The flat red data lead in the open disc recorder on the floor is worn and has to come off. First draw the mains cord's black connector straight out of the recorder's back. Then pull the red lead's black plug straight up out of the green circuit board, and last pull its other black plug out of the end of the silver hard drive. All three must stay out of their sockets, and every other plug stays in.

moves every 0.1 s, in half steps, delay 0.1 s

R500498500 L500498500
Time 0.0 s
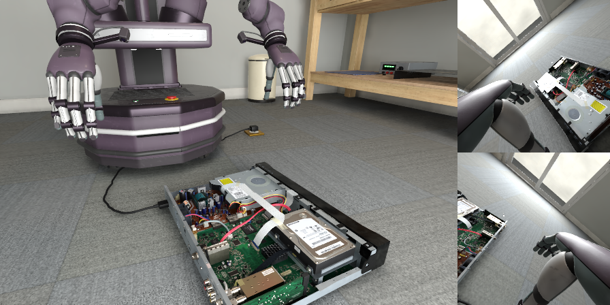C521 R434531376500600500530500405114t515476637i521609641m504609641r487610636l472611618e412390426 L535530437500600500470500595114t515524637i521391641m504391641r487390636l472389618e528385478

Rm500498500
Ri498500500m500476498r500488501l500497502
Ri496500500m501443479r501451491l498472508
Ri495500500m502433452r502429464l501433494
Ri496500500m502454446r504439438l505424460
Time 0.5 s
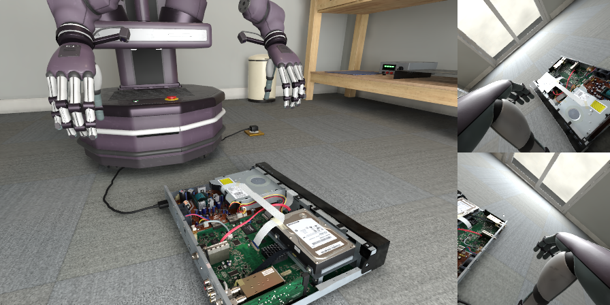C521 R434531375500600500530500405105t515476637i519609641m504582637r488592636l471604622e412390427 L535530437500600500470500595114t515524637i521391641m504391641r487390636l472389618e528385478

Rm502481462r503470450l507453439
Rm501496485l504486453
Rm500499495r500499492l502502482
Rr500501494l501501494
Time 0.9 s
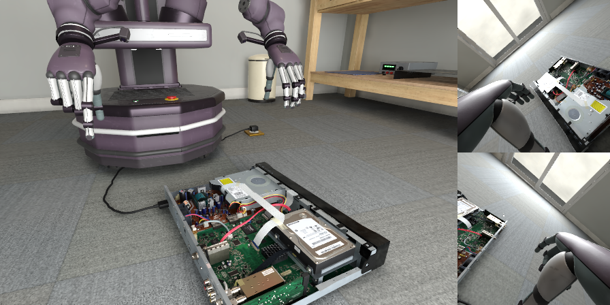C521 R434531375500600500530500405082t515475637i515609641m507535582r492532577l477530569e412390427 L535530437500600500470500595114t515524637i521391641m504391641r487390636l472389618e528385478

R498504500m500500498 L498502500
R498516500e500518498 L498516500e500518498
R498534500r500500499e500536498 L498534500e500536498
R500552500e500554498 L500552502e502554498
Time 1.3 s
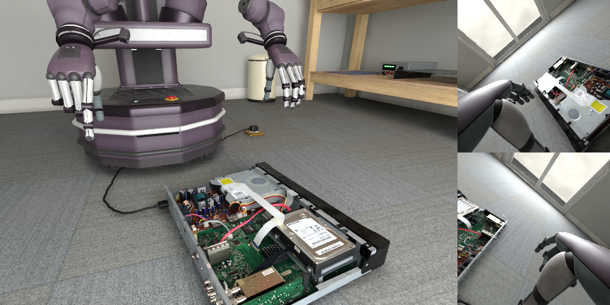C521 R434532375500600500530500405082t515475637i515609641m506535580r491532571l478531563e412391426 L535531437500600500470500595114t515524637i521391641m504391641r487390636l472389618e528386477

R500562500e501564494 L500562502e503564495
R500560500e501560496 L500558500e503562495
R500552500e500554498 L500552500e502554498
R500546500e500550500 L500546500e500550500
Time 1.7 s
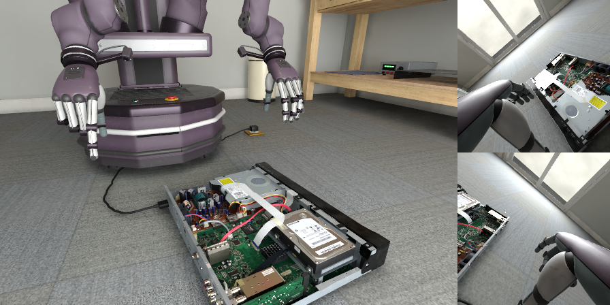C521 R434542375500600500530500405082t515475637i515609641m506535580r491532570l478531563e412400426 L535541437500600500470500595114t515524637i521391641m504391641r487390636l472389618e529396477

R500546500e500550500 L500546500e500550500
R498548502e500550500 L498548500e500550500
R498540500e501544504 L498540500e496544503
R498526500e499532506 L500526500e495530505
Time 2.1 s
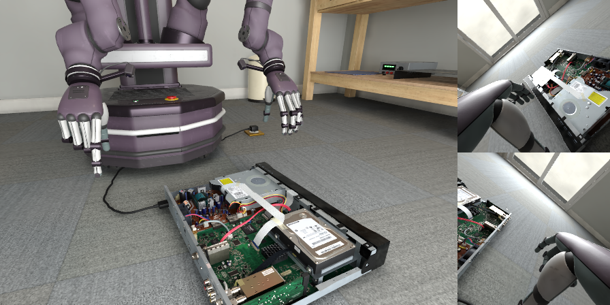C521 R434550375500600500530500405082t515475637i515609641m506535580r491532570l478531563e412409426 L535550437500600500470500595114t515524637i521391641m504391641r487390636l472389618e529404477

R500510500
L500500500
hold
hold
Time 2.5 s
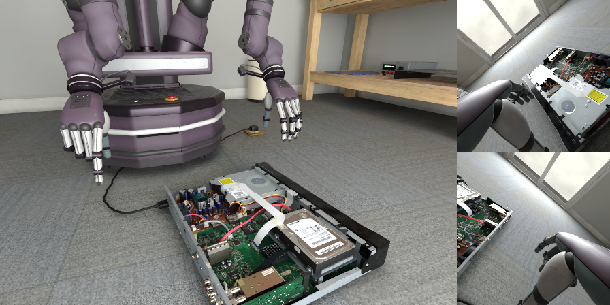C521 R434553375500600500530500405082t515475637i515609641m506535580r491532570l478531563e412413427 L535553437500600500470500595114t515524637i521391641m504391641r487390636l472389618e528408478

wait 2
R508508511500498500500t500507502i500492500 L500502500500504500500t500493502i500508500m500508500r500508500l501506503
R519518523500496500500t500511502i500488500 L500504498502508500500t500489502i500512500m500512500r500512500l501510503
R535532542500492500500t500514502i500488500 L501508496502516500500i500512500m500512500r500512500l500510502
R545542554500490500500t500512501i500488500 L503512493504522497500t500487500i500512500m500512500r500512500l500511500
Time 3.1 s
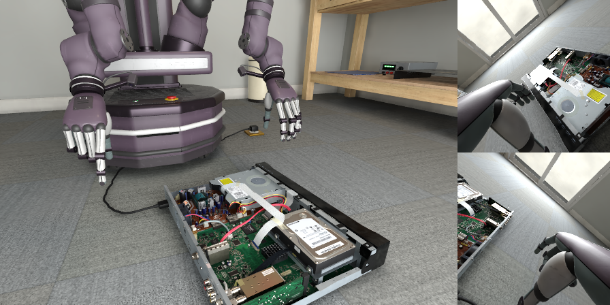C521 R436555377500600500531500405074t515480639i515602641m506535580r491532570l478531563e413414426 L535553437500600501471499596105t515518639i521398641m504398640r487397636l473395621e529408478

R556554567500488498500i500488500 L504518491506532497500t500488500i500512500m500512500r500512500l500510499
R559560572500488498500i500488500 L502524489507540497500t500488500i500512500m500512500r500512500l500511500
R561564576500488498500i500488500 L504528489508544498500t500489500i500511500m500512500r500511500l500511500
R559566572500488500500t500503497i500488500 L504528489508546498500t500486500m500503499r500506500l500506500
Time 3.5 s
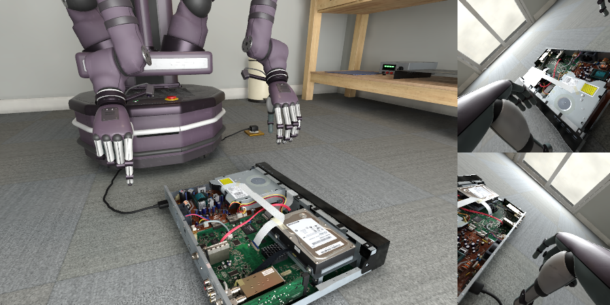C521 R444563387500600500537500407052t515494642i515587641m506535580r491532570l478531563e418420426 L535556435501600504488497599075t515503640i521413641m504413641r488412636l473409621e530411478

R553570563500490500500t500509499i500488500 L506528489508546498500t500497500m500504500r500504500
R545568554500492500500t500511500i500489500 L502528487507548497500t501488500i500507499m500504499l500502500
R532558541t500512500i500495500 L504528487507548497500t502471495i499518496m500511498
R521542526t500510500i500496500 L502528487507548497500t500495500i500505500m500502500
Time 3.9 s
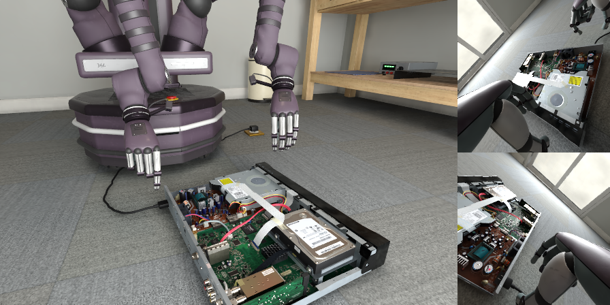C521 R453575399500600500543500410038t515501639i515572641m506535580r491532570l478531563e427431427 L536562433504600508516491598058t515493640i521421640m504420640r488419636l473415621e535416479

R511524514t500508500 L504530489508546498500t499512500i500494501m500498501
Rt500507500 L504530489508546498500
Rt500501500i500494499 L504530489508546498500
Rt501518497i502478492m500500497r500500497l500501498 L504528489507546497500i500498500m500499500
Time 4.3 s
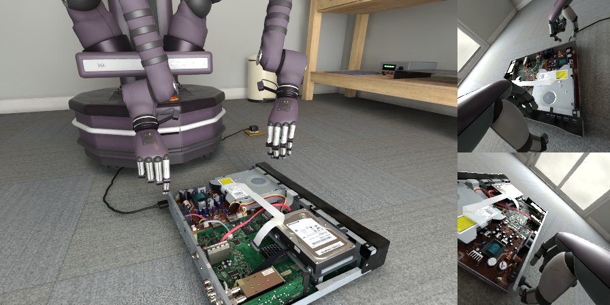C521 R456581402500600500544500410025t515512640i515568641m506535580r491532570l478531563e430436427 L537567432508599511542486589055t515492639i521423640m504422640r488419636l473417621e542424484

Rt500502500i500501500m500500501r499500500l500501500 L504526489507544497500
Rm500500501r500500501 L504524489507542497500
Rl500500501 L502518491506532499500
L503510493504522499500
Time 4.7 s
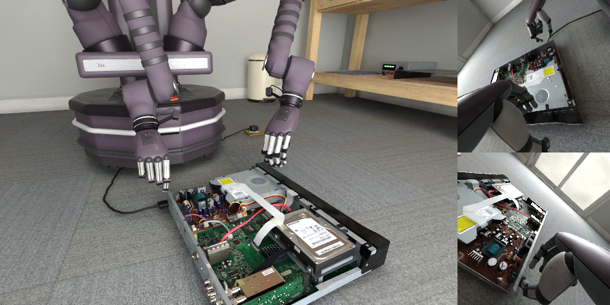C521 R456581402500600500544500410016t515518639i516564640m506535580r491532570l478532562e430436427 L538572430513598514564481574059t515495639i521421640m504421640r488419636l473417621e550437492

L502506498502514500500
L500504498500508500500
L498502500500506500500
L500500498500504500500
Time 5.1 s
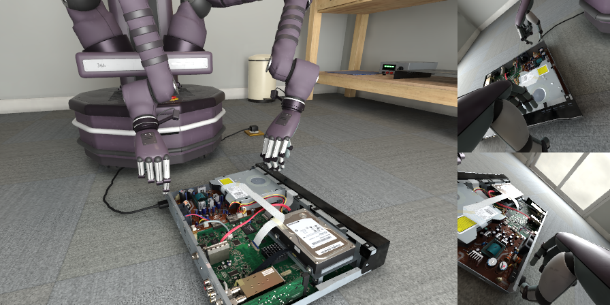C521 R456581402500600500544500410021t515515640i515568640m506535580r491532571l478532563e430436427 L538574429515598514572479566059t515495639i521421640m504421640r488419636l473417621e552443495

L500500500500504500500
L500500500
hold
hold
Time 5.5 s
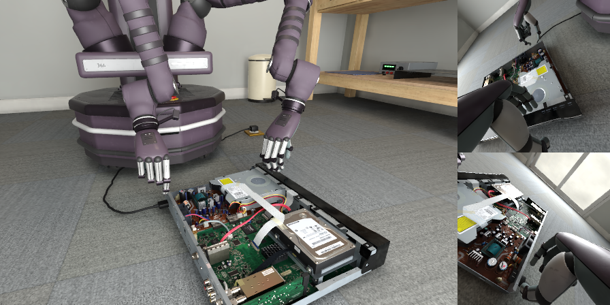C521 R456581402500600500544500410021t515515640i515568640m506535580r491532571l478532563e430436427 L538574429515598513574480564059t515495639i521421640m504421640r488419636l473417621e553444495

hold
hold
hold
L498496500
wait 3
R498514500 L500508500
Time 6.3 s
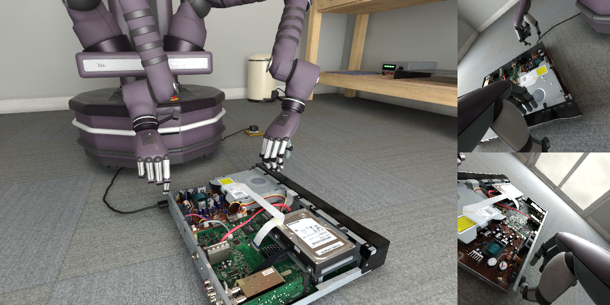C521 R456581402500600500544500410021t515515640i515568640m506535580r491532571l478532563e430436427 L538574429515598513574480564059t515495639i521421640m504421640r488419636l473417621e553444495

R496530499500498500500 L498518498
R496542499 L496526499
R498542498 L496522499502500498500
R498536500 L498514498
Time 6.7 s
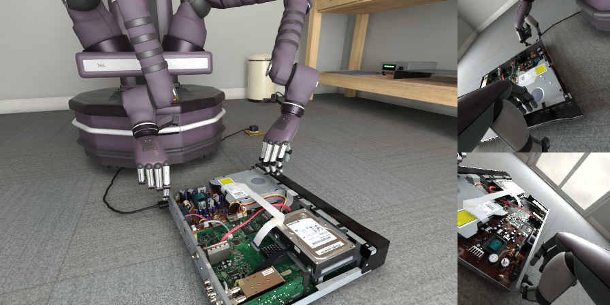C521 R456586402500600500544500410021t515515640i515568640m506535580r491532571l478532563e430440427 L538578429515598514574480564059t515495639i521421640m504421640r488419636l473417621e553446494

R498532502
R498528500
R500524500
R500516500
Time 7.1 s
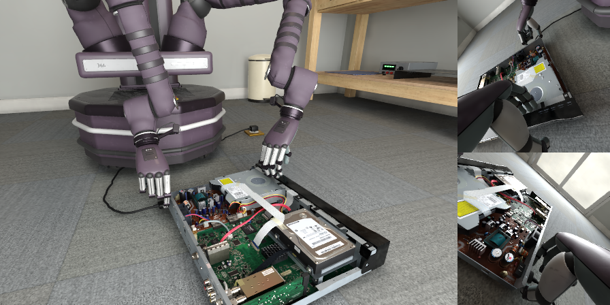C521 R456591402500600500544500410021t515515640i515568640m506535580r491532571l478532563e430446426 L538579428516598514574479564059t515495639i521421640m504421640r488419636l473417621e552446492

hold
hold
Rt500506500i500495500
hold
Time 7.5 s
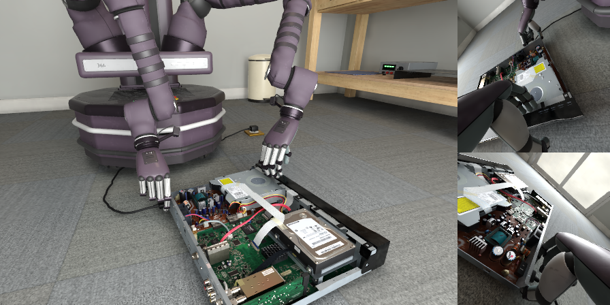C521 R456593402500600500544500410021t515515640i515568640m506535580r491532571l478532563e431448426 L538579428516598514574479564059t515495639i521421640m504421640r488419636l473417621e552446492

Rt500506500
Rt500504500i500495500
Rt500504500
Rt500504500i500495500
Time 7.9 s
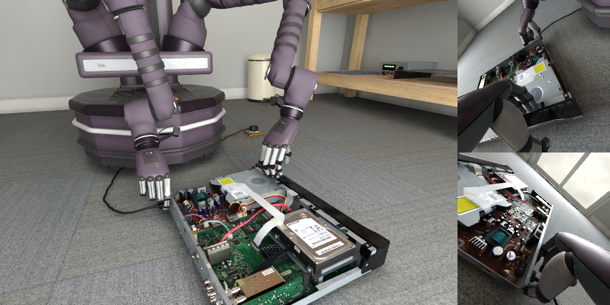C521 R456593402500600500544500410011t515522640i515562641m506535580r491532571l478532563e431448426 L538579428516598514574479564059t515495639i521421640m504421640r488419636l473417621e552446492

Rt500499500i500495500
Rt500501500i500499500
Rt501517496i502484494m500500498r500500498l500500498
Rt503534488i504470484m500500496r500500496l500500497
Rt505544481i506460475l500500497
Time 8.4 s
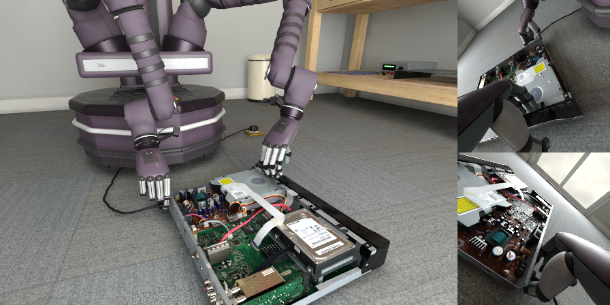C521 R456593402500600500544500410007t515524640i516558641m507535579r491532570l478532562e431448426 L538579428516598514574479564059t515495639i521421640m504421640r488419636l473417621e552446492

Rm500500496r500500496l500500497 L500502502
R500498498t504543481i506460475m500500496r500501496l500501497 L500508502
R495498495m500500496l500501497 L500514500
R490498492m500500496r500501497l500501497 L500514500
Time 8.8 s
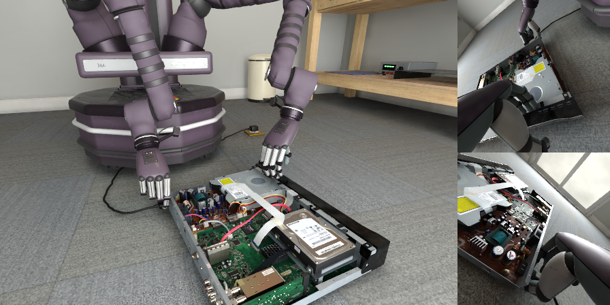C521 R455593402500600500545500410005t515526639i515558640m507535574r491533564l478533558e431448426 L538580429516598514574479564059t515495639i521421640m504421640r488419636l473417621e552447492

R484498491i506459475m500500496r500501497l500501497 L502512502
R479498488 L507510505i500497501
R475498486t504541482m500501496r500501497l499501497 L510510508m500499501
R471498485 L512510508i500497502
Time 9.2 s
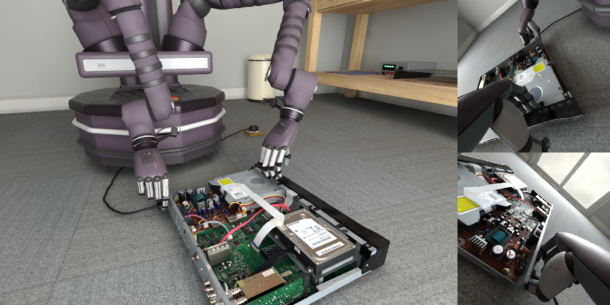C521 R454593401500600500545500411005t517527639i516559640m507535569r491534561l478534554e429448425 L537580428515598513574480564059t515495639i521421640m504421640r488420636l473417621e552448493

R469498486498502500500t502540482r499501497l499501498 L514510510
R468498484m500502498r499502498l500501499 Li499500502m499501501
R469498486 L512510508
R482498493 L505508505503498495500m499503500
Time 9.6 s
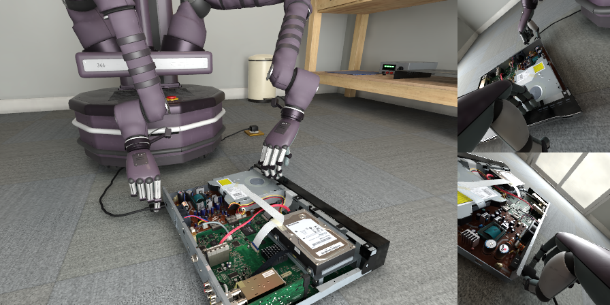C521 R450593399500600500544500410006t516528639i516560640m507537566r490536558l477535552e427448423 L538580428514598512574481564062t515495639i522418641m504418641r488419636l473417621e553449494

R485498495 L501506504i499502501m499504500
R487498494 L498504502i499502501
hold
hold
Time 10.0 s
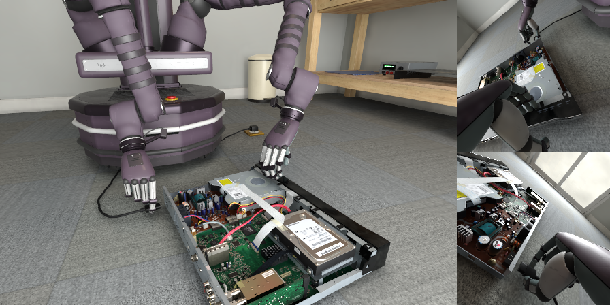C521 R447593398500600500544500410006t515528639i516560640m507538565r490537557l477535552e425448422 L537580428515598513574480565060t515495639i521421641m503420641r488419636l473417621e553449494

Lm501503499
hold
R500498500 Li500499500
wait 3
Li501499500
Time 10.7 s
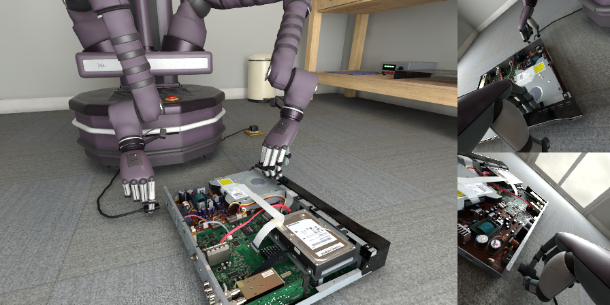C521 R447593398500600500544500410006t515528639i516560640m507538565r490537557l477535552e424448422 L537580428515598513574480565059t515495639i520422641m504421640r488419636l473417621e552448493

R500498500
Li501498500
L501502506
Lm500501500
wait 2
Ri506457474 Li501498501m500501501
hold
Li501497501
hold
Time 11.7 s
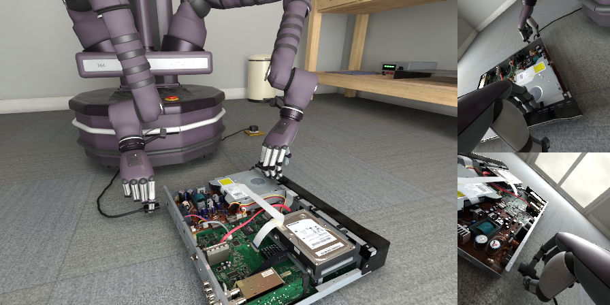C521 R447593398500600500544500410006t515528639i515560640m507538565r490537557l477535552e424448422 L537580428516598513574480565059t515495639i521421641m504421641r488419636l473417621e552447492

hold
Li500497500
R498498500 L501500504
R491502494 L500486502m499501500
R484506489 L500470500
R483512487 L502456498i499500500
R490516492t502530488i504466482 L499454496i500502500
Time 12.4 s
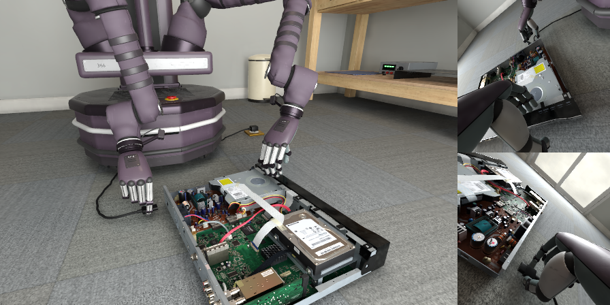C521 R446594396500600500544500410006t515528639i515560640m507538565r490537557l477535552e424448421 L538577428516598514574479564061t515495639i521418641m503421641r488419636l473417621e552446493

Rt500511497i501487496 L500466498i500502500m501499500
R500506500t500499500i500501500
Rt500497500i499504500
Rt501496500i500505500
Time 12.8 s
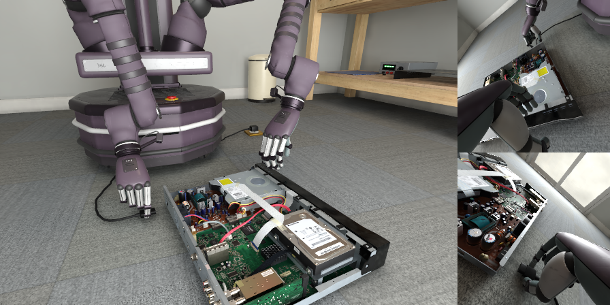C521 R445596396500600500544500410009t515526639i515561641m507538565r490537557l477535552e423450420 L538572428516598514573479564060t515495639i521420641m504421641r488419636l473417621e552441494

Rt500491500i500507500m500498506r500498505l500498505
Rt500493500m500499507r501496508
Rt500496500i499500500m500499507r501497509l500499507
R500496500i500498500m500500507r500499507l500499506
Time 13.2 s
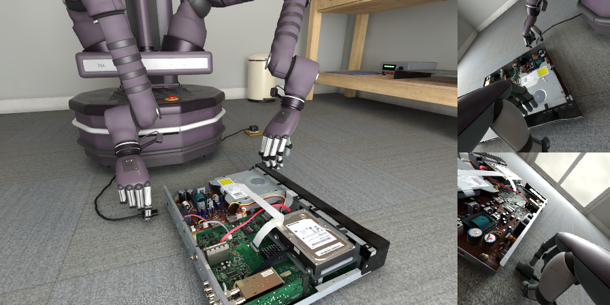C521 R445596396500600500544500410020t515518639i515568641m507537571r491533563l477533556e423451420 L538572428516598514573479564060t515495639i521420641m504420641r488419636l473417621e552441494

R500476498500498500500m500499506r500499505l501498505
R503454495498494500500t500505501i500495500m500499506l501498503
R510438488496484499500t500504501i500495500m500499504
R517434482491472498500t500504500i500495500l500500501
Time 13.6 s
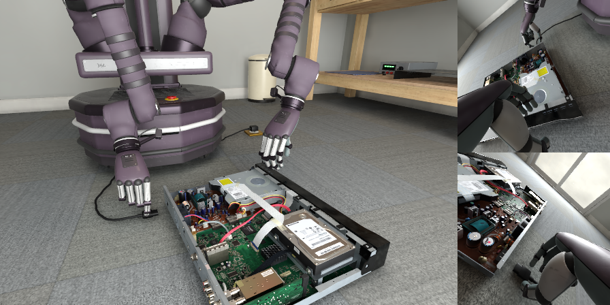C521 R445591395500600499546499411015t515520640i515564641m507535579r491532570l478532562e422448420 L538572428516598514573479564060t515495639i521420641m504420641r488419636l473417621e552441494

R524436475487462498500t500504499i500496499
R527440472485458499500t501517496i502483494m500500497r500501498l500501498
R533446469485456499500t500506499i501493498m500500499r500501500l500500499
R535452469485454499500t501517495i502483493m500500497r500501497l500500497
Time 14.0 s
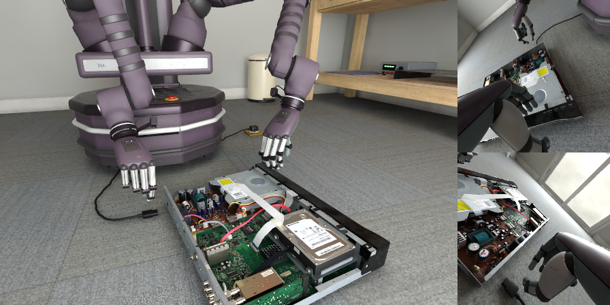C521 R449581391502600492564493423000t516531638i516552638m507535578r491532569l478532562e420438420 L538572428516598514573479564060t515495639i521420641m504420641r488419636l473417621e552441494

R539460468485454499500t499492502i498510503m500500502r500499502l500500501
R543468471484454501500t499491502
R548476472484456503500i498511504l500500502
R554484473484456503500
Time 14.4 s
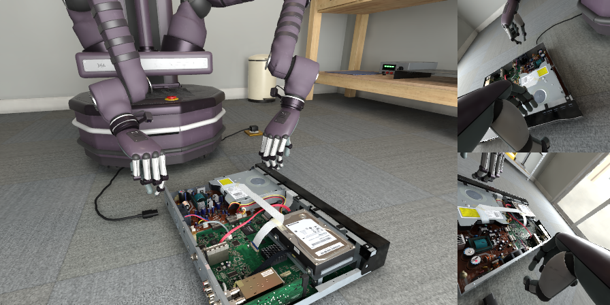C521 R456574385504599484582488445005t515527639i515558640m507535580r491532570l478532562e417434420 L538572428516598514573479564060t515495639i521420641m504420641r488419636l473417621e552441494

R556490471482456503500i500501501
R558496473483456505500
R560500474483456505500
R560500474483456505500
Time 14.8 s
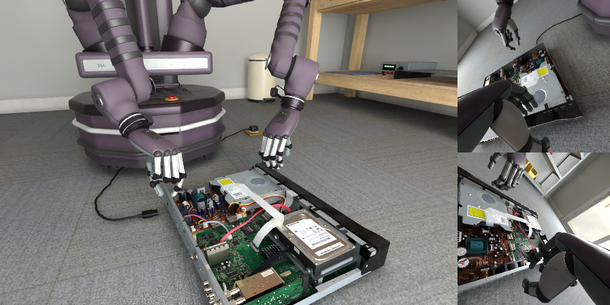C521 R466573380506597476594486469008t515524639i515560641m507535580r491532571l478532562e418435420 L538572428516598514573479564060t515495639i521420641m504420641r488419636l473417621e552441494

R560502472483456505500
R560502472483456505500
R560504472483456505500
R558506473481456506500
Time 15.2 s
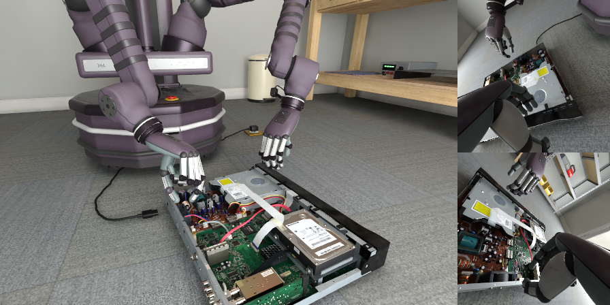C521 R477573375510594469599488496008t515524639i515560641m507535580r491532571l478532562e419439419 L538572428516598514573479564060t515495639i521420641m504420641r488419636l473417621e552441494

R556510473481456508500
R556514473481456508500
R550522472481460510500
R542528474483462507500
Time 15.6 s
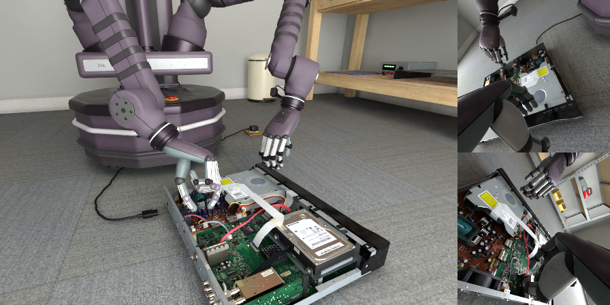C521 R487575370515591462597494523008t515524639i515560641m507535580r491532571l478532562e418447418 L538572428516598514573479564060t515495639i521420641m504420641r488419636l473417621e552441494

R530526478485470507500
R519520484489480504500
R511510492
R506502497498494500500
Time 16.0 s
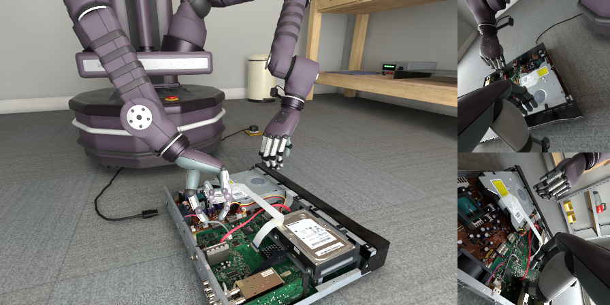C521 R492580366517589457592501539008t515524639i515560641m507535580r491532571l478532562e416457417 L538572428516598514573479564060t515495639i521420641m504420641r488419636l473417621e552441494

R502498500
hold
hold
hold
R501518496
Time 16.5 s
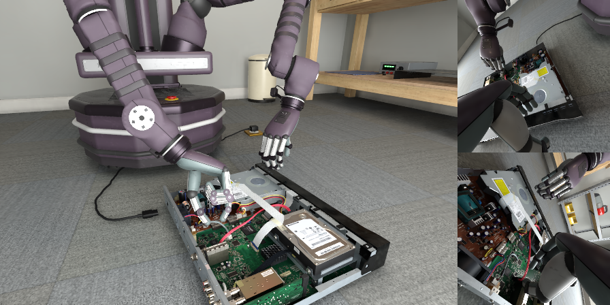C521 R493580366518589457591501541008t515524639i515560641m507535580r491532571l478532562e416458417 L538572428516598514573479564060t515495639i521420641m504420641r488419636l473417621e552441494

R504538489
R505552485498502500500
R507546482498502498500
R507536482
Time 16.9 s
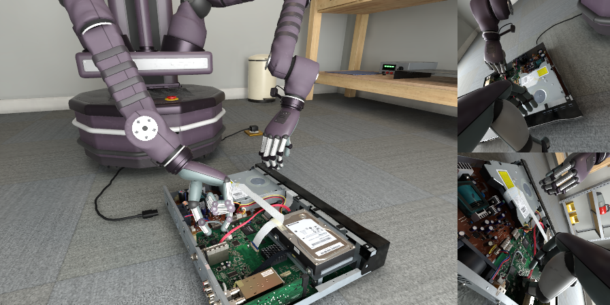C521 R494586364517588457592502540008t515524639i515560641m507535580r491532571l478532562e417465418 L538572428516598514573479564060t515495639i521420641m504420641r488419636l473417621e552441494

R507528482
R507522482
R507518484
R506510489
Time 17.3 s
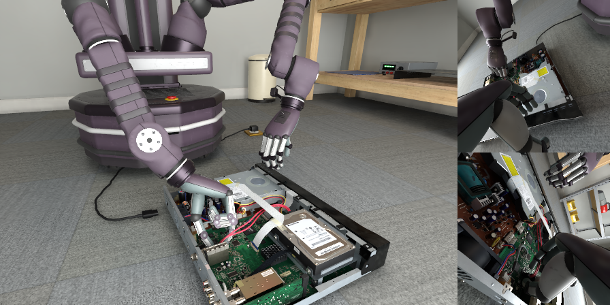C521 R495592361518588456592501540008t515524639i515560641m507535580r491532571l478532562e419474420 L538572428516598514573479564060t515495639i521420641m504420641r488419636l473417621e552441494

R503504495
hold
Rt500505500i500494500
hold
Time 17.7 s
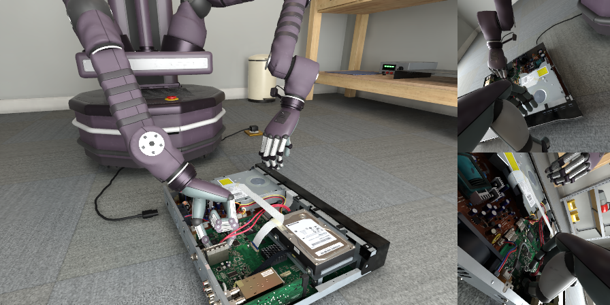C521 R495593360518588456592501540008t515524639i515560641m507535580r491532571l478532562e420478422 L538572428516598514573479564060t515495639i521420641m504420641r488419636l473417621e552441494

Ri500494499
Rt500504500i500494499
Ri500494500
Rt500504500
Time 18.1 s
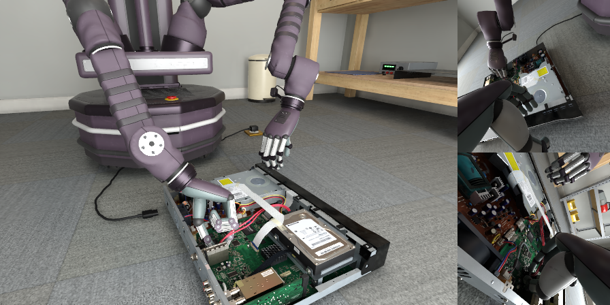C521 R495593360518588456592501540000t515530639i515552640m507535580r491532571l478532562e420478422 L538572428516598514573479564060t515495639i521420641m504420641r488419636l473417621e552441494

Rt500504500i500495500
Rt500506499i501492497r500501499
Rt502521493i504478489m500500497r500501497l500500498
R500498500t504534485i507466479m500500496r500500496l500500497
Rt504538482i508463476m500500496r500500496
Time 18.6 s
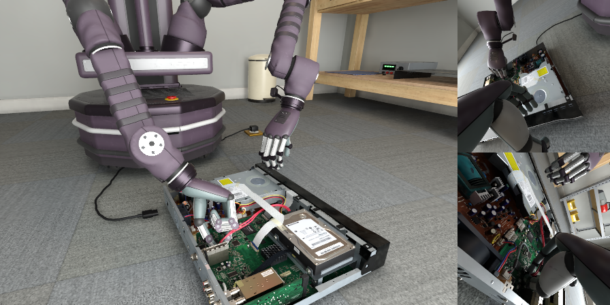C521 R495593360518588456592501540000t515533639i515548641m507535578r491533569l478532561e420478422 L538572428516598514573479564060t515495639i521420641m504420641r488419636l473417621e552441494

R500490500i508464476m500500496r500500496l500500497
R500482502m500500496r500501496l500501497
R500476502m500500496
R500470500i508463476m500500496r500501497l500501497
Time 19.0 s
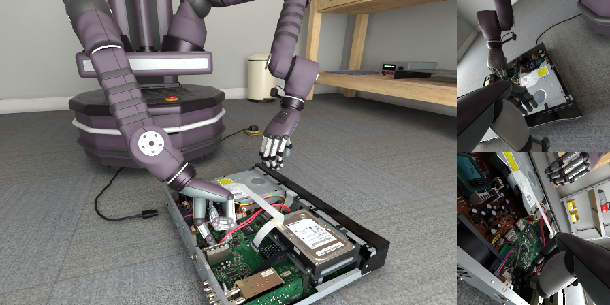C521 R495592360518588456592501540000t515534639i515548641m507535573r491533563l478532557e420477422 L538572428516598514573479564060t515495639i521420641m504420641r488419636l473417621e552441494

Rt505537483m500500496r500501497l500501497
R500492502
Rm500501496r500501497l499501497
hold
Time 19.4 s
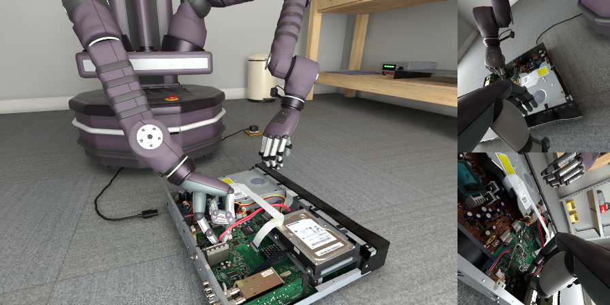C521 R495589360518588456592501540000t515534639i515548641m507536569r491534560l478534554e419473421 L538572428516598514573479564060t515495639i521420641m504420641r488419636l473417621e552441494

hold
Rm500501498r500502499l500502499
Lt500503501i499496501m500506498r500502500
Lt500512501i498486501m500524487r500516494l499508499
Lt500522500i495477501m501537465r502537475l500534488
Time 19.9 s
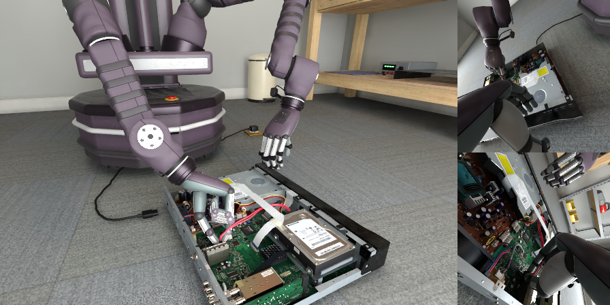C521 R496589360518588456592501540000t515534639i515548641m507537565r491536558l477536552e419473421 L538572428516598514573479564061t515497640i521418641m504424640r488421636l473417621e552441494

Lt500524498i495476499m502536450r503545448l503549466
Lt500518497m502521459r503531447l505540450
Li498493499m501507479l505518456
Lm500502491l503502475
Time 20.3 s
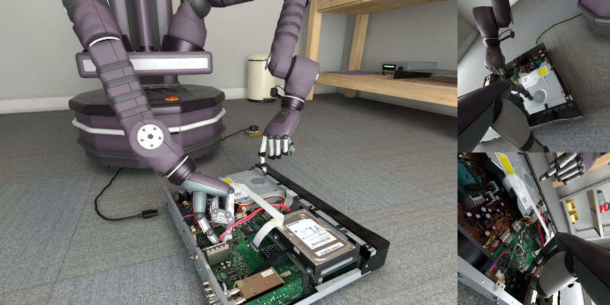C521 R496589360518588456592501540000t515534639i515548641m507537565r491537558l477536552e419473421 L538572428516598514573479564080t515523638i515392641m506465588r491468581l476469579e552441494

Lm500500494r500500493
R498498502 L500498498500498500500t500495502i500506500r500499495
R494498509 L499496494498490500500t500489503i500512500l500500499
R488498521 L500496490494482501500t500489502
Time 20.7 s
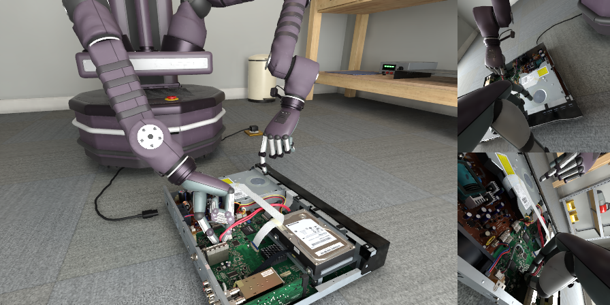C521 R495589360518588456592501540000t515534639i515548641m507537565r491537558l477536552e419473421 L538572428516598514573479565078t515522638i515394641m506465581r491468571l478468563e552441494

R485498529 L499494484490470500500t500487501i500511500
R484502534 L498496480488462500500t500490500i500511500
R487506527 L497494476488456500500t500490500i500511500
R490512522 L499494476488454500500t500491500i500511500
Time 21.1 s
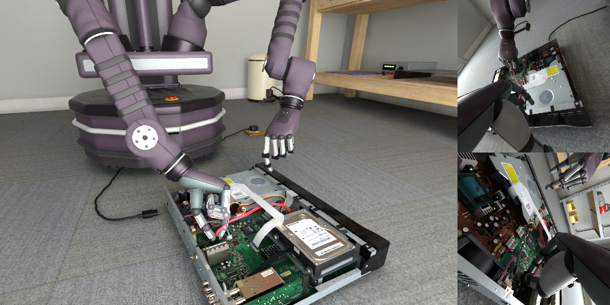C521 R493590365518588456592501540000t515534639i515548641m507537565r491537558l477536552e417469418 L537572425513598512560483578054t515507640i515410641m506465580r491468571l478468563e549437489

R494516513 L501492475488454500500t500492500i500512500
R496518509m500500501 L503492475487454498500t500488500i500512500
R497512505t503527489i506472484m500499502r500499502l500498502 L503492475487454498500t500490500i500512500
Rt501508497i502492495m499498509r500498506l501496506 L501492475487454498500t500492500i500513500
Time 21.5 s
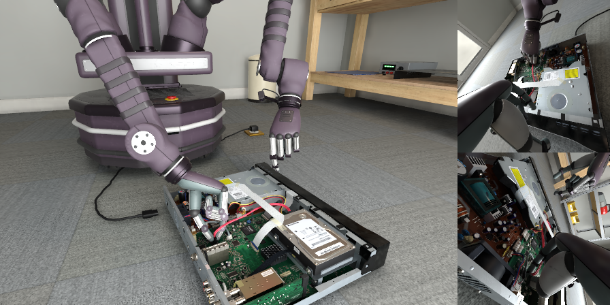C521 R492593367518588456592501540000t515534639i515548641m507537566r491536558l477536552e416470418 L537571420510599508537489592035t515495640i515424641m506465580r491468571l478468563e538428475

Rt500495500i500507499m499499509r500496511l500498507 L501492475487454498500t500495500i500512500
Rt500493501i500509500m499499511l500498509 L499494476487456498500t500496500i500506500
Rt500492501i500509500r500499506 L499496476487456498500t500494499i500504499
Ri500505501m500499504r500500503 L499496476488454500500t500493499
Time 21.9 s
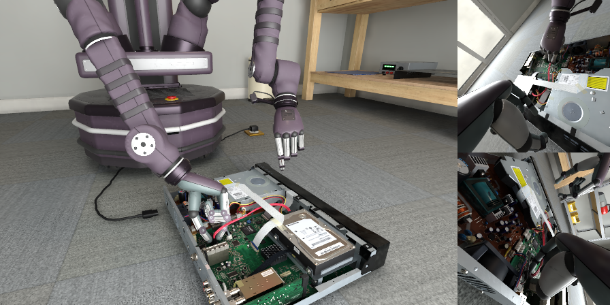C521 R492593367518588456592501540001t515529640i515555640m506535577r491532568l478532561e416471418 L537571416508600503511496599021t515487640i515436641m506465580r491468571l478468563e529426465

Rt500499500i500501500m500500502 L497496476488454500500t500492500i500502500
Ri500499500 L498496478488454500500t501492499i501511497m500500498r500500498l500500499
L497496476488454502500t500497500i500501500m500500499r500500499l501500500
R500496502 L500498478488454502500t501489497i501511496m500500499r500500499l500500499
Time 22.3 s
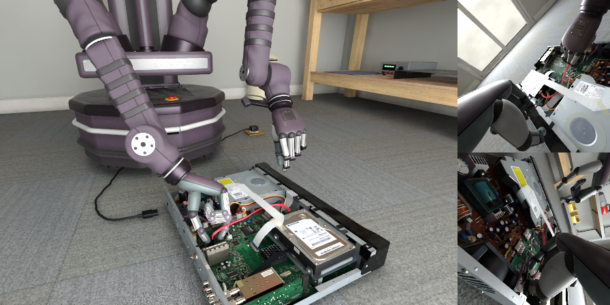C521 R492593367518588456592501540005t515527640i515558641m506535580r491533570l478532563e416471418 L537570411508600497483504598009t515478639i516443639m506465579r491468570l478468562e522427459

R497484507e491484494 L497498476490454502500t499501501i499495502m500500501r500500501l500500501
R494468513 L497498476490454502500t500502501
R490454514 L497498476491454504500i499493502
R487448517502500502500 L500500478491454504500
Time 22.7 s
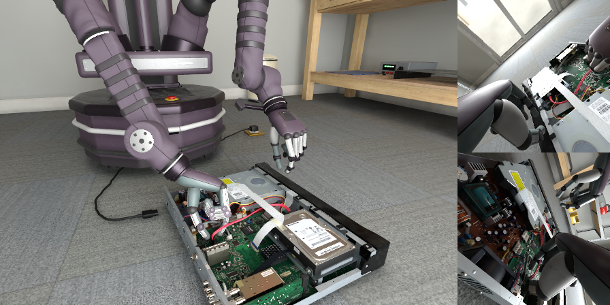C521 R491590368518588456592501540005t515527640i515558640m506535580r491533571l478532563e415468417 L537570407507600493457509590009t515477640i515440641m506465580r491468570l478468563e515429454

R484442513505498503500 L498502478489454504500
R480438510509498504500t500506500i500496500 L498502478489454504500
R469446500511498506500 L498502478489454506500
R462462491511500506500i500495500 L500502478491456506500
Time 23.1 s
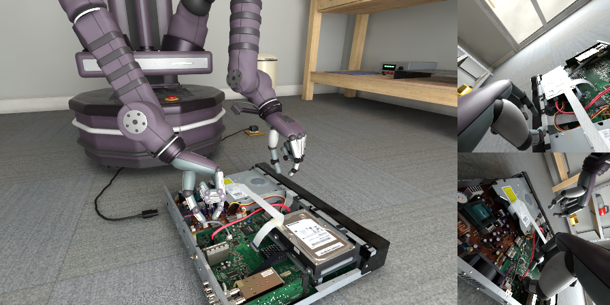C521 R489581370517590459591501541001t515529640i515556641m506535580r491533571l478532563e413457415 L537571403506599488434513574011t515478640i515438640m506465580r491468570l478468563e510431450

R454484482511500506500t500505500i500495500 L498504478491456506500
R455498480511498506500t500505500i500495500 L498506478491454508500
R457506478509498506500t500505500i500495500 L498504480491454508500
R464508482509498504500i500495500 L498504480491454508500
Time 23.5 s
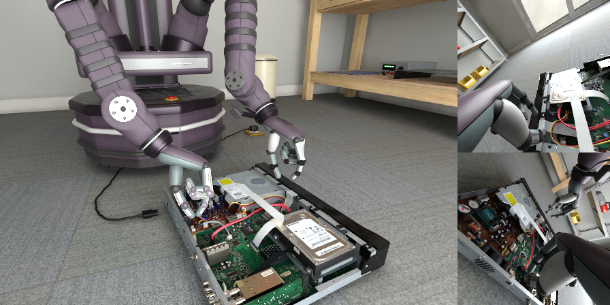C521 R481578368514593465591502541000t515536640i516550641m506535580r491533571l478532563e408453413 L537572399506599485416513552011t515478640i515438640m506465580r491468570l478468563e506434447

R475504488t500505498i500495498r500500499l500500499 L498506480491454508500
Rt501517494i502483492m500500497r500500497l500500497 L498508480489454508500
Rt501512496i502489495m500500496r500500496 L498508480490456510500
Rt500505499i501496498m500500496r500500496l500500497 L498508480490456510500
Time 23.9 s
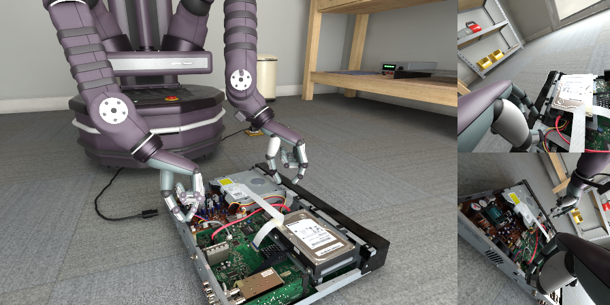C521 R477579366512594468591502542000t515538639i515547640m507535578r491533569l478532561e409453414 L536573395506598480404511527011t515478640i515438640m506465580r491468570l478468563e504437446

Rt501504499i501497499m500500496r500500496l500501497 L500506480489456508500
Rt500503499m500500496r500501496l500501497 L498508480491454508500
Rm500500496 L498508480491454508500
Rl500501499 L498508480492454510500
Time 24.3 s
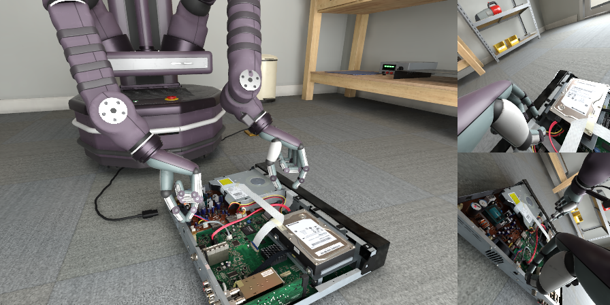C521 R477579366512594468591502542000t515537640i515548641m507536573r491533563l478533557e409453414 L536575391507597476400507500011t515478640i515438640m506465580r491468570l478468563e506442446

Ri500497498m500500499 L496510480490454510500
Rt500504498 L498508480489456508500
L496508480489458508500
L499506482491462506500
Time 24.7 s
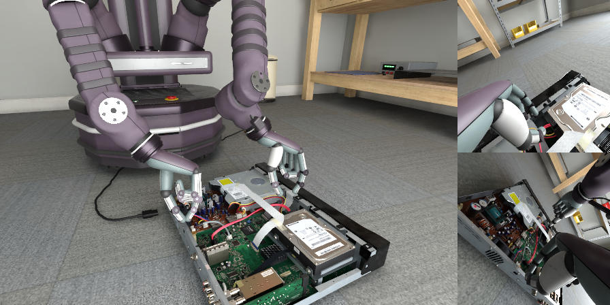C521 R477579366512594468591502542000t515537639i515549640m507536572r491534563l478534557e409453414 L536576388509596473404501473011t515478640i515438640m506465580r491468570l478468563e508448446

L500504488495470505500
L498502492496482503500
Rt501503499 L499500496
Ri501497499 L500500500498496500500
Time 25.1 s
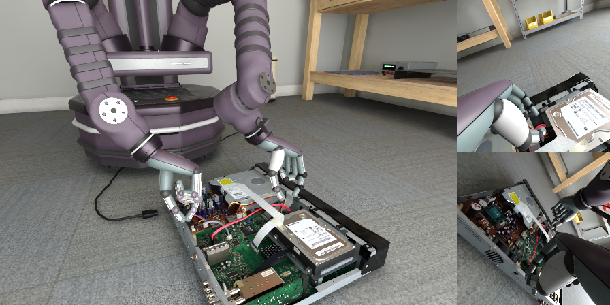C521 R477579366512594468591502542000t515537639i515548640m507536572r491534563l478534557e409453414 L536577385511595471410497457011t515478640i515438640m506465580r491468570l478468563e508453446

hold
Rt500503499 L500498500
hold
hold
R502504500 L503512495
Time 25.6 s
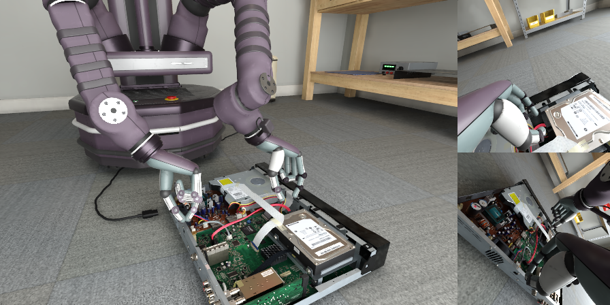C521 R477579366512594468591502542000t515537639i516548640m507536572r491534563l478534557e409453414 L536578385511595471410497456011t515478640i515438640m506465580r491468570l478468563e508453446

R502510500 L504524489
R504514501i500498499 L506534487500502500500
R504512501 L504532487
R502508502 L504526491
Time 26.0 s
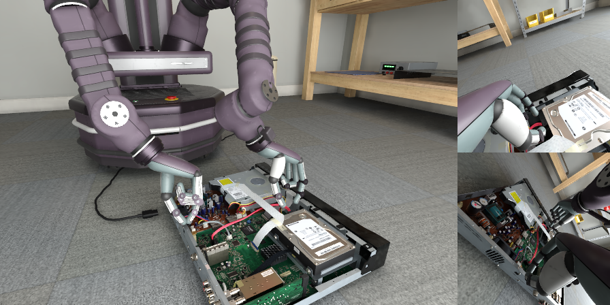C521 R477581366512594468591502542000t515537639i516549640m507536572r491534563l478534557e410455414 L537582384511595471410497457011t515478640i515438640m506465580r491468570l478468563e508458446

L503522493
R500500500 L503518493
L503516493
hold
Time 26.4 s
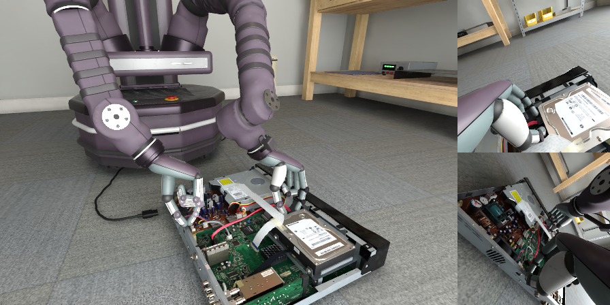C521 R478582366512594468591502542000t515537639i515549640m507536572r491534563l478534557e410456414 L537586382510595471410497457011t515478640i515438640m506465580r491468570l478468563e507463446

L502504500
hold
Li500499501
Li500498501
hold
Lt500495500i500505500
hold
Li500506500
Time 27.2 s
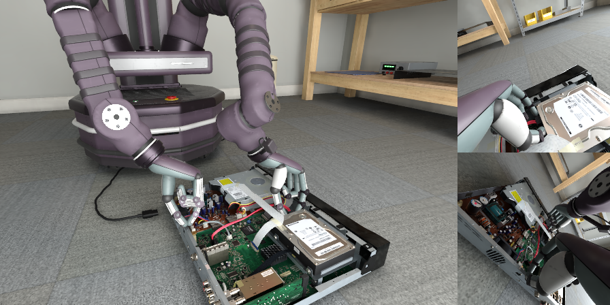C521 R478582366512594468591502542000t515537639i515549640m507536572r491534563l478534557e410456414 L537587382510595471410497457011t515478640i515439641m506465580r491468570l478468563e507465446

Lt500494500i500506500
L500502502i500501499
Lt500493499
Lt500492499
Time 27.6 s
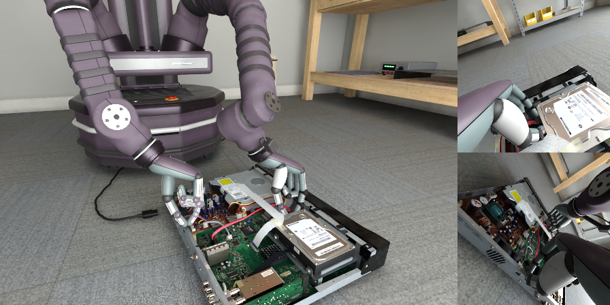C521 R478582366512594468591502542000t515537639i515549640m507536572r491534563l478534557e410456414 L537587382510595470410496457006t515476640i515443642m506465580r491468570l478468563e507465446

hold
hold
Lt499493500
hold
Lt499493499
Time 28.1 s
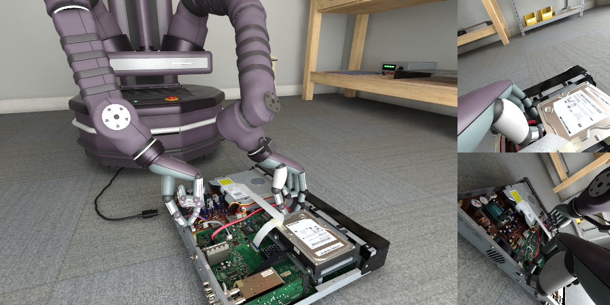C521 R478582366512594468591502542000t515537639i515549640m507536572r491534563l478534557e410456414 L537586382510595470410496457003t515472641i515441641m506465580r491468570l478468563e507465446

Lt500492499
Lt500492499
Lt501484495i502514495m500500498r500500498l500500498
Lt503472489i504528487m500500496r500500496l500500497
Lt504461481i506538478
Lm500500496r500500496l500500497
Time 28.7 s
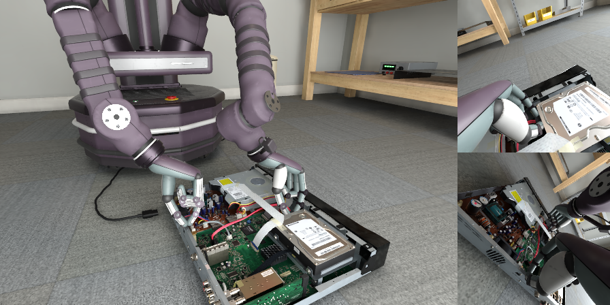C521 R478582366512594468591502542000t515537639i515549640m507536572r491534563l478534557e410456414 L537587382510595470410496457000t515468640i515443640m506465577r491468567l478468561e507465446

R500500500 L503502504i506536479m500500496r500499496l500499497
R500504500 L503500504m500500496l500499497
R500508500 L501500506m500500496r500499497l500499497
R500510502 L500500512m500500496r500499497l500499497
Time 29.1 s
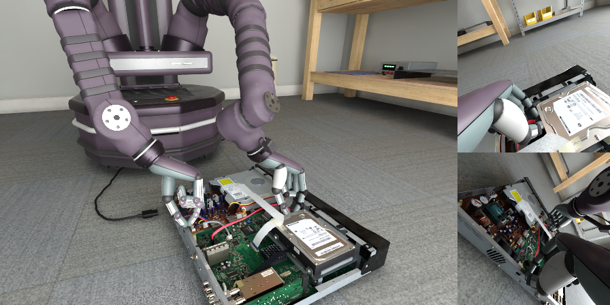C521 R478582366512594468591502542000t515537639i515549640m507536572r491534563l478534557e410457414 L537587382510595470410496457000t516467640i515443640m507465572r491467563l478467557e507465446

R500510502t500502499 L497500517
R500510500500500502500t502515495i503484493m500500501r500500501 L494500522m500499497r500499497l500499497
R500510498t503529487i505472483m500500499r500501500 L493500526
R502508498i505471483m500501498r500501498l500500498 L492496520t503466484i505534481m500499498r500499498l500499498
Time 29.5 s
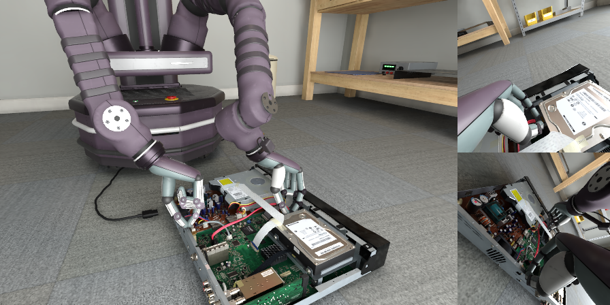C521 R478583365512594468591503542000t515538638i517548640m507536572r491534563l478534557e410457414 L536587384510595471410497457000t516467640i515443640m507465568r491466559l478466554e507464446

R502508500500500500500t502525490i503476486m500501497 L493496516t502472489i504528486m500499497r500499498l499499498
R500502502t503526490i504476487l500501498 Lt501480493i502520492
R501498504t503527489i505475486 Lt501482494i503518493m500498498r500498499l499499499
R499494504t503528489i505474485m500500499r500501499 Ll500499500
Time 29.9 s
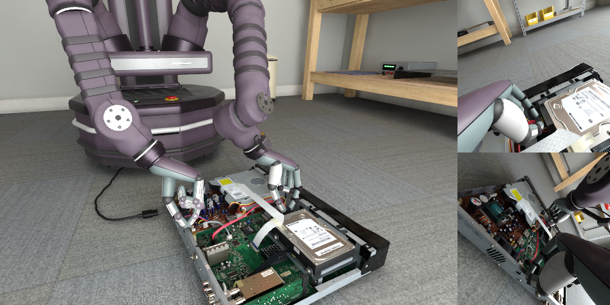C521 R478583365511594468591503542000t515538638i515547640m507537570r491535561l478534554e411457415 L535587386510595471410497457000t516468640i514443640m507463565r491465557l477465551e507462446

R499494504t504529488i506472484 Lm500499500
Rt504530487i506471483m500500499l500500499 Lt501477492i504522490m500500501
Rt504527488i505473484m500500498r500501498 Lt501474490i504526488
R500496502t503522491i504477488m500501497l499501498 Lt500481494i502519492
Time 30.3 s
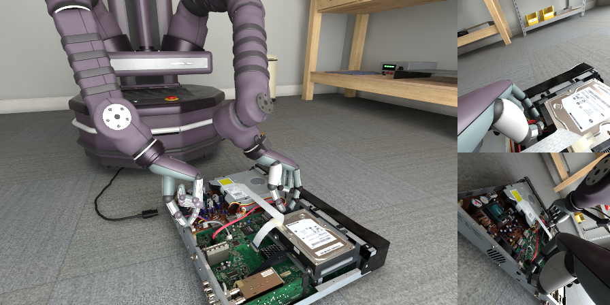C521 R478582366512594468591503542000t514539639i515548640m507537569r491536560l478535554e411456414 L535587386511595471410497457000t515468640i516443641m507462565r491463557l477464552e507461446

Rt504525489i505474485r500501498 Lt501482494
Rt505529487i506470482 Lt504482494
Rt505532485i506467480 Lt506477492i503522490
Rt506534483i507466478 Lt505481494i503518492
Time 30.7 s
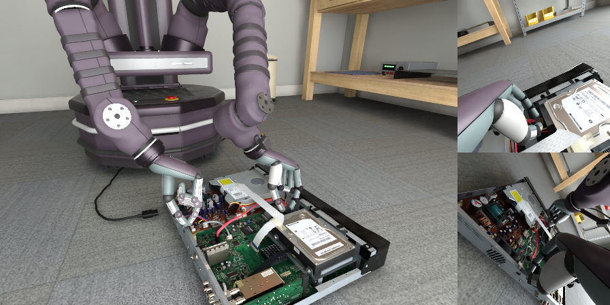C521 R478582366512594468591503542000t514539639i515547640m507538566r491537558l477536552e411456414 L535587386511595471410497457000t513468640i515443641m507462565r491463557l477464552e507461446

Rt506535482i508465477
Rt505529486i506470482m500501497r499501498l500501498
Rt504522490i505477487r499501497
Rt503513494i503485492m500501497l500501498
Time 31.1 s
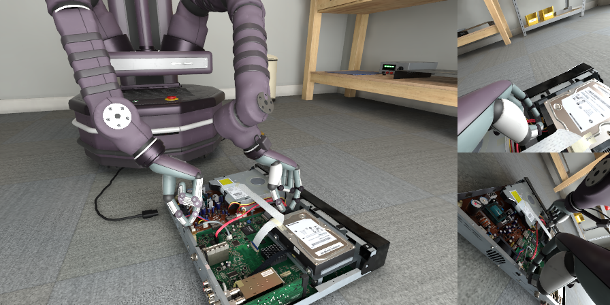C521 R478582366512594468591503542000t513540638i515548640m507538564r491537557l477536551e411456414 L535587386511595471410497457000t514468640i516443640m507462565r491463557l477464552e507461446

Rt502505498i502493497m500501497r500501497l500501498 Lt503485496i501514495
Rt502499499i501499499m500501500r500501499l500501499 Lt501495499i500505499
Rm500499504r501499503l500499502 Lt500501500i500499500
Ri500499499m500497507r501498505l501497505 Lt499503500i500497500
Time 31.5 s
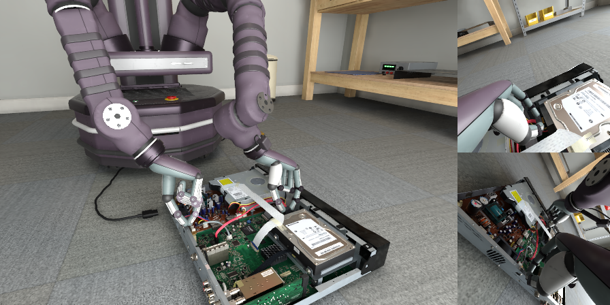C521 R478582366512594468591503542000t514537638i516549640m507539562r490537555l477537549e411456414 L535587386511595471410497457002t515469640i516443641m507462565r491463557l477464552e507461446

Rm500497507r500498506l501497505 Lt500504499i501495499
Rm500498505r500498505l501498504 Li500495500
Rt500496501i500500501m499499512r500497511l500497509
Lt500501500i500494501
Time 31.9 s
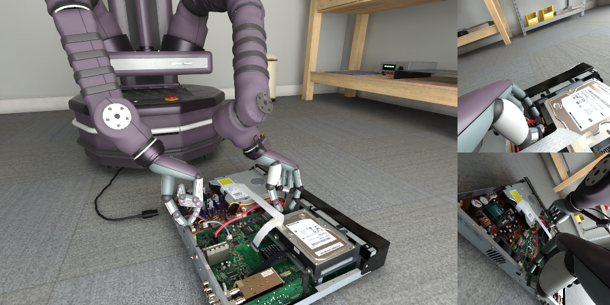C521 R478582366512594468591503542000t515537638i516549640m507536570r491534562l478534555e411456414 L535587386510595471410497457006t514473639i517442640m507462565r491463557l477464552e507461446

R500496500i499500501 L502496502i500493501
R498478502t500499500l500500502 L501480506
R493458505t500492500i499511500 L500460510t500509500i499486501m500501503r500502503l500501503
R479434508t501481500i500523500 L499440516t501517500i499475501m500501507r500504507l500502505
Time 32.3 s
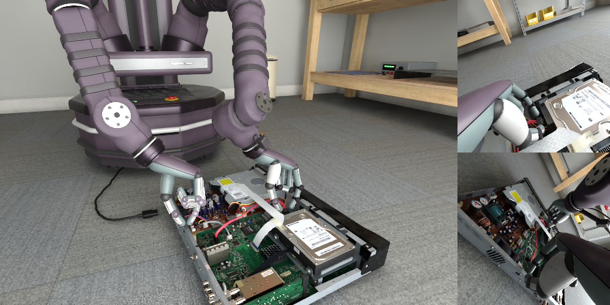C521 R477580366512594468591503542000t515533639i515550642m506535580r491532570l478532563e410455414 L535585387510595471410497457009t514474640i517438640m507462565r491463557l477464552e507461445

R465422511t500481500i500522500e456418492 L498428523i499484500m500501507r500504508l500502505
R453412511t500487500e448410494 L500410533i499497500m500500507r500503508l500501506
R449410512i500504500e447408500 L504396542t500503500i499506500m500501507r500501506l501501505
R458426512t500499501i500500499e464424505 L504394542m500501506r500500504l501502505
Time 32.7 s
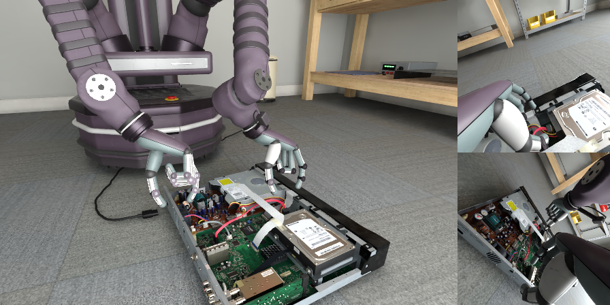C521 R472567367512594467591503542025t515514639i515572641m506535580r491532570l478532563e404442413 L535573391511595470410497457033t515490640i515421641m507463574r491468567l477467559e509448447

R469448510i500499500 L504404540m500501504
R483474505i500498500 L502430530r500500501
Rt500501500 L502454520
L500476510m500500501r500500501
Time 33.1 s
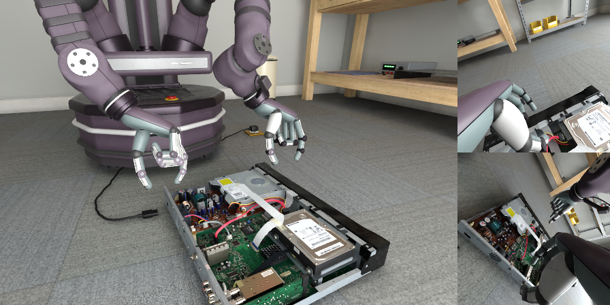C521 R467559369512594467591503542025t515513640i515571641m506535580r491532570l478532563e399432413 L536558397511595470410497457031t515491640i515425641m507465579r491468569l478469562e512430451

hold
hold
Ri500499499
hold
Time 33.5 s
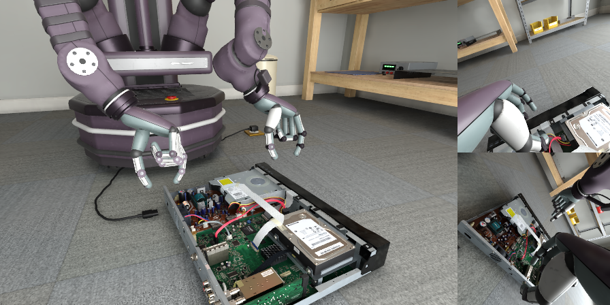C521 R467559369512594468591503542024t515514640i515570641m506535580r491532570l478532563e399431414 L535556398510595471410497457031t515491640i515425641m507465580r491468570l478469562e512428452

hold
hold
hold
hold
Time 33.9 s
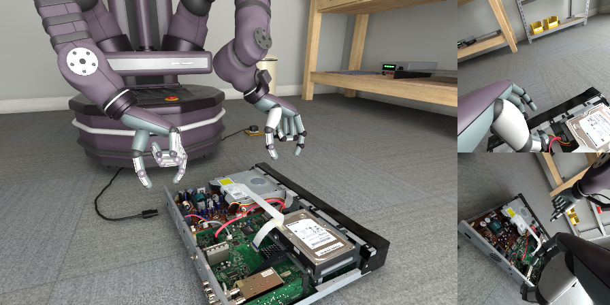C521 R467559369512594468591503542023t515514639i515569640m506535580r491532570l478532563e399431414 L536556398510595471410497457031t515491640i515425641m507465580r491468570l478469562e512428452

hold
hold
hold
hold
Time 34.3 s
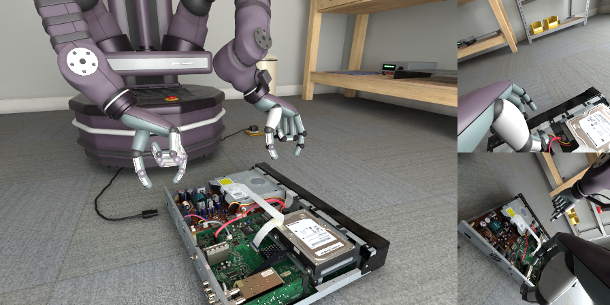C521 R467559369512594468591503542023t515514639i515569640m506535580r491532570l478532563e399431414 L536556398510595471410497457031t515491640i515425641m507465580r491468570l478469562e512428452

done
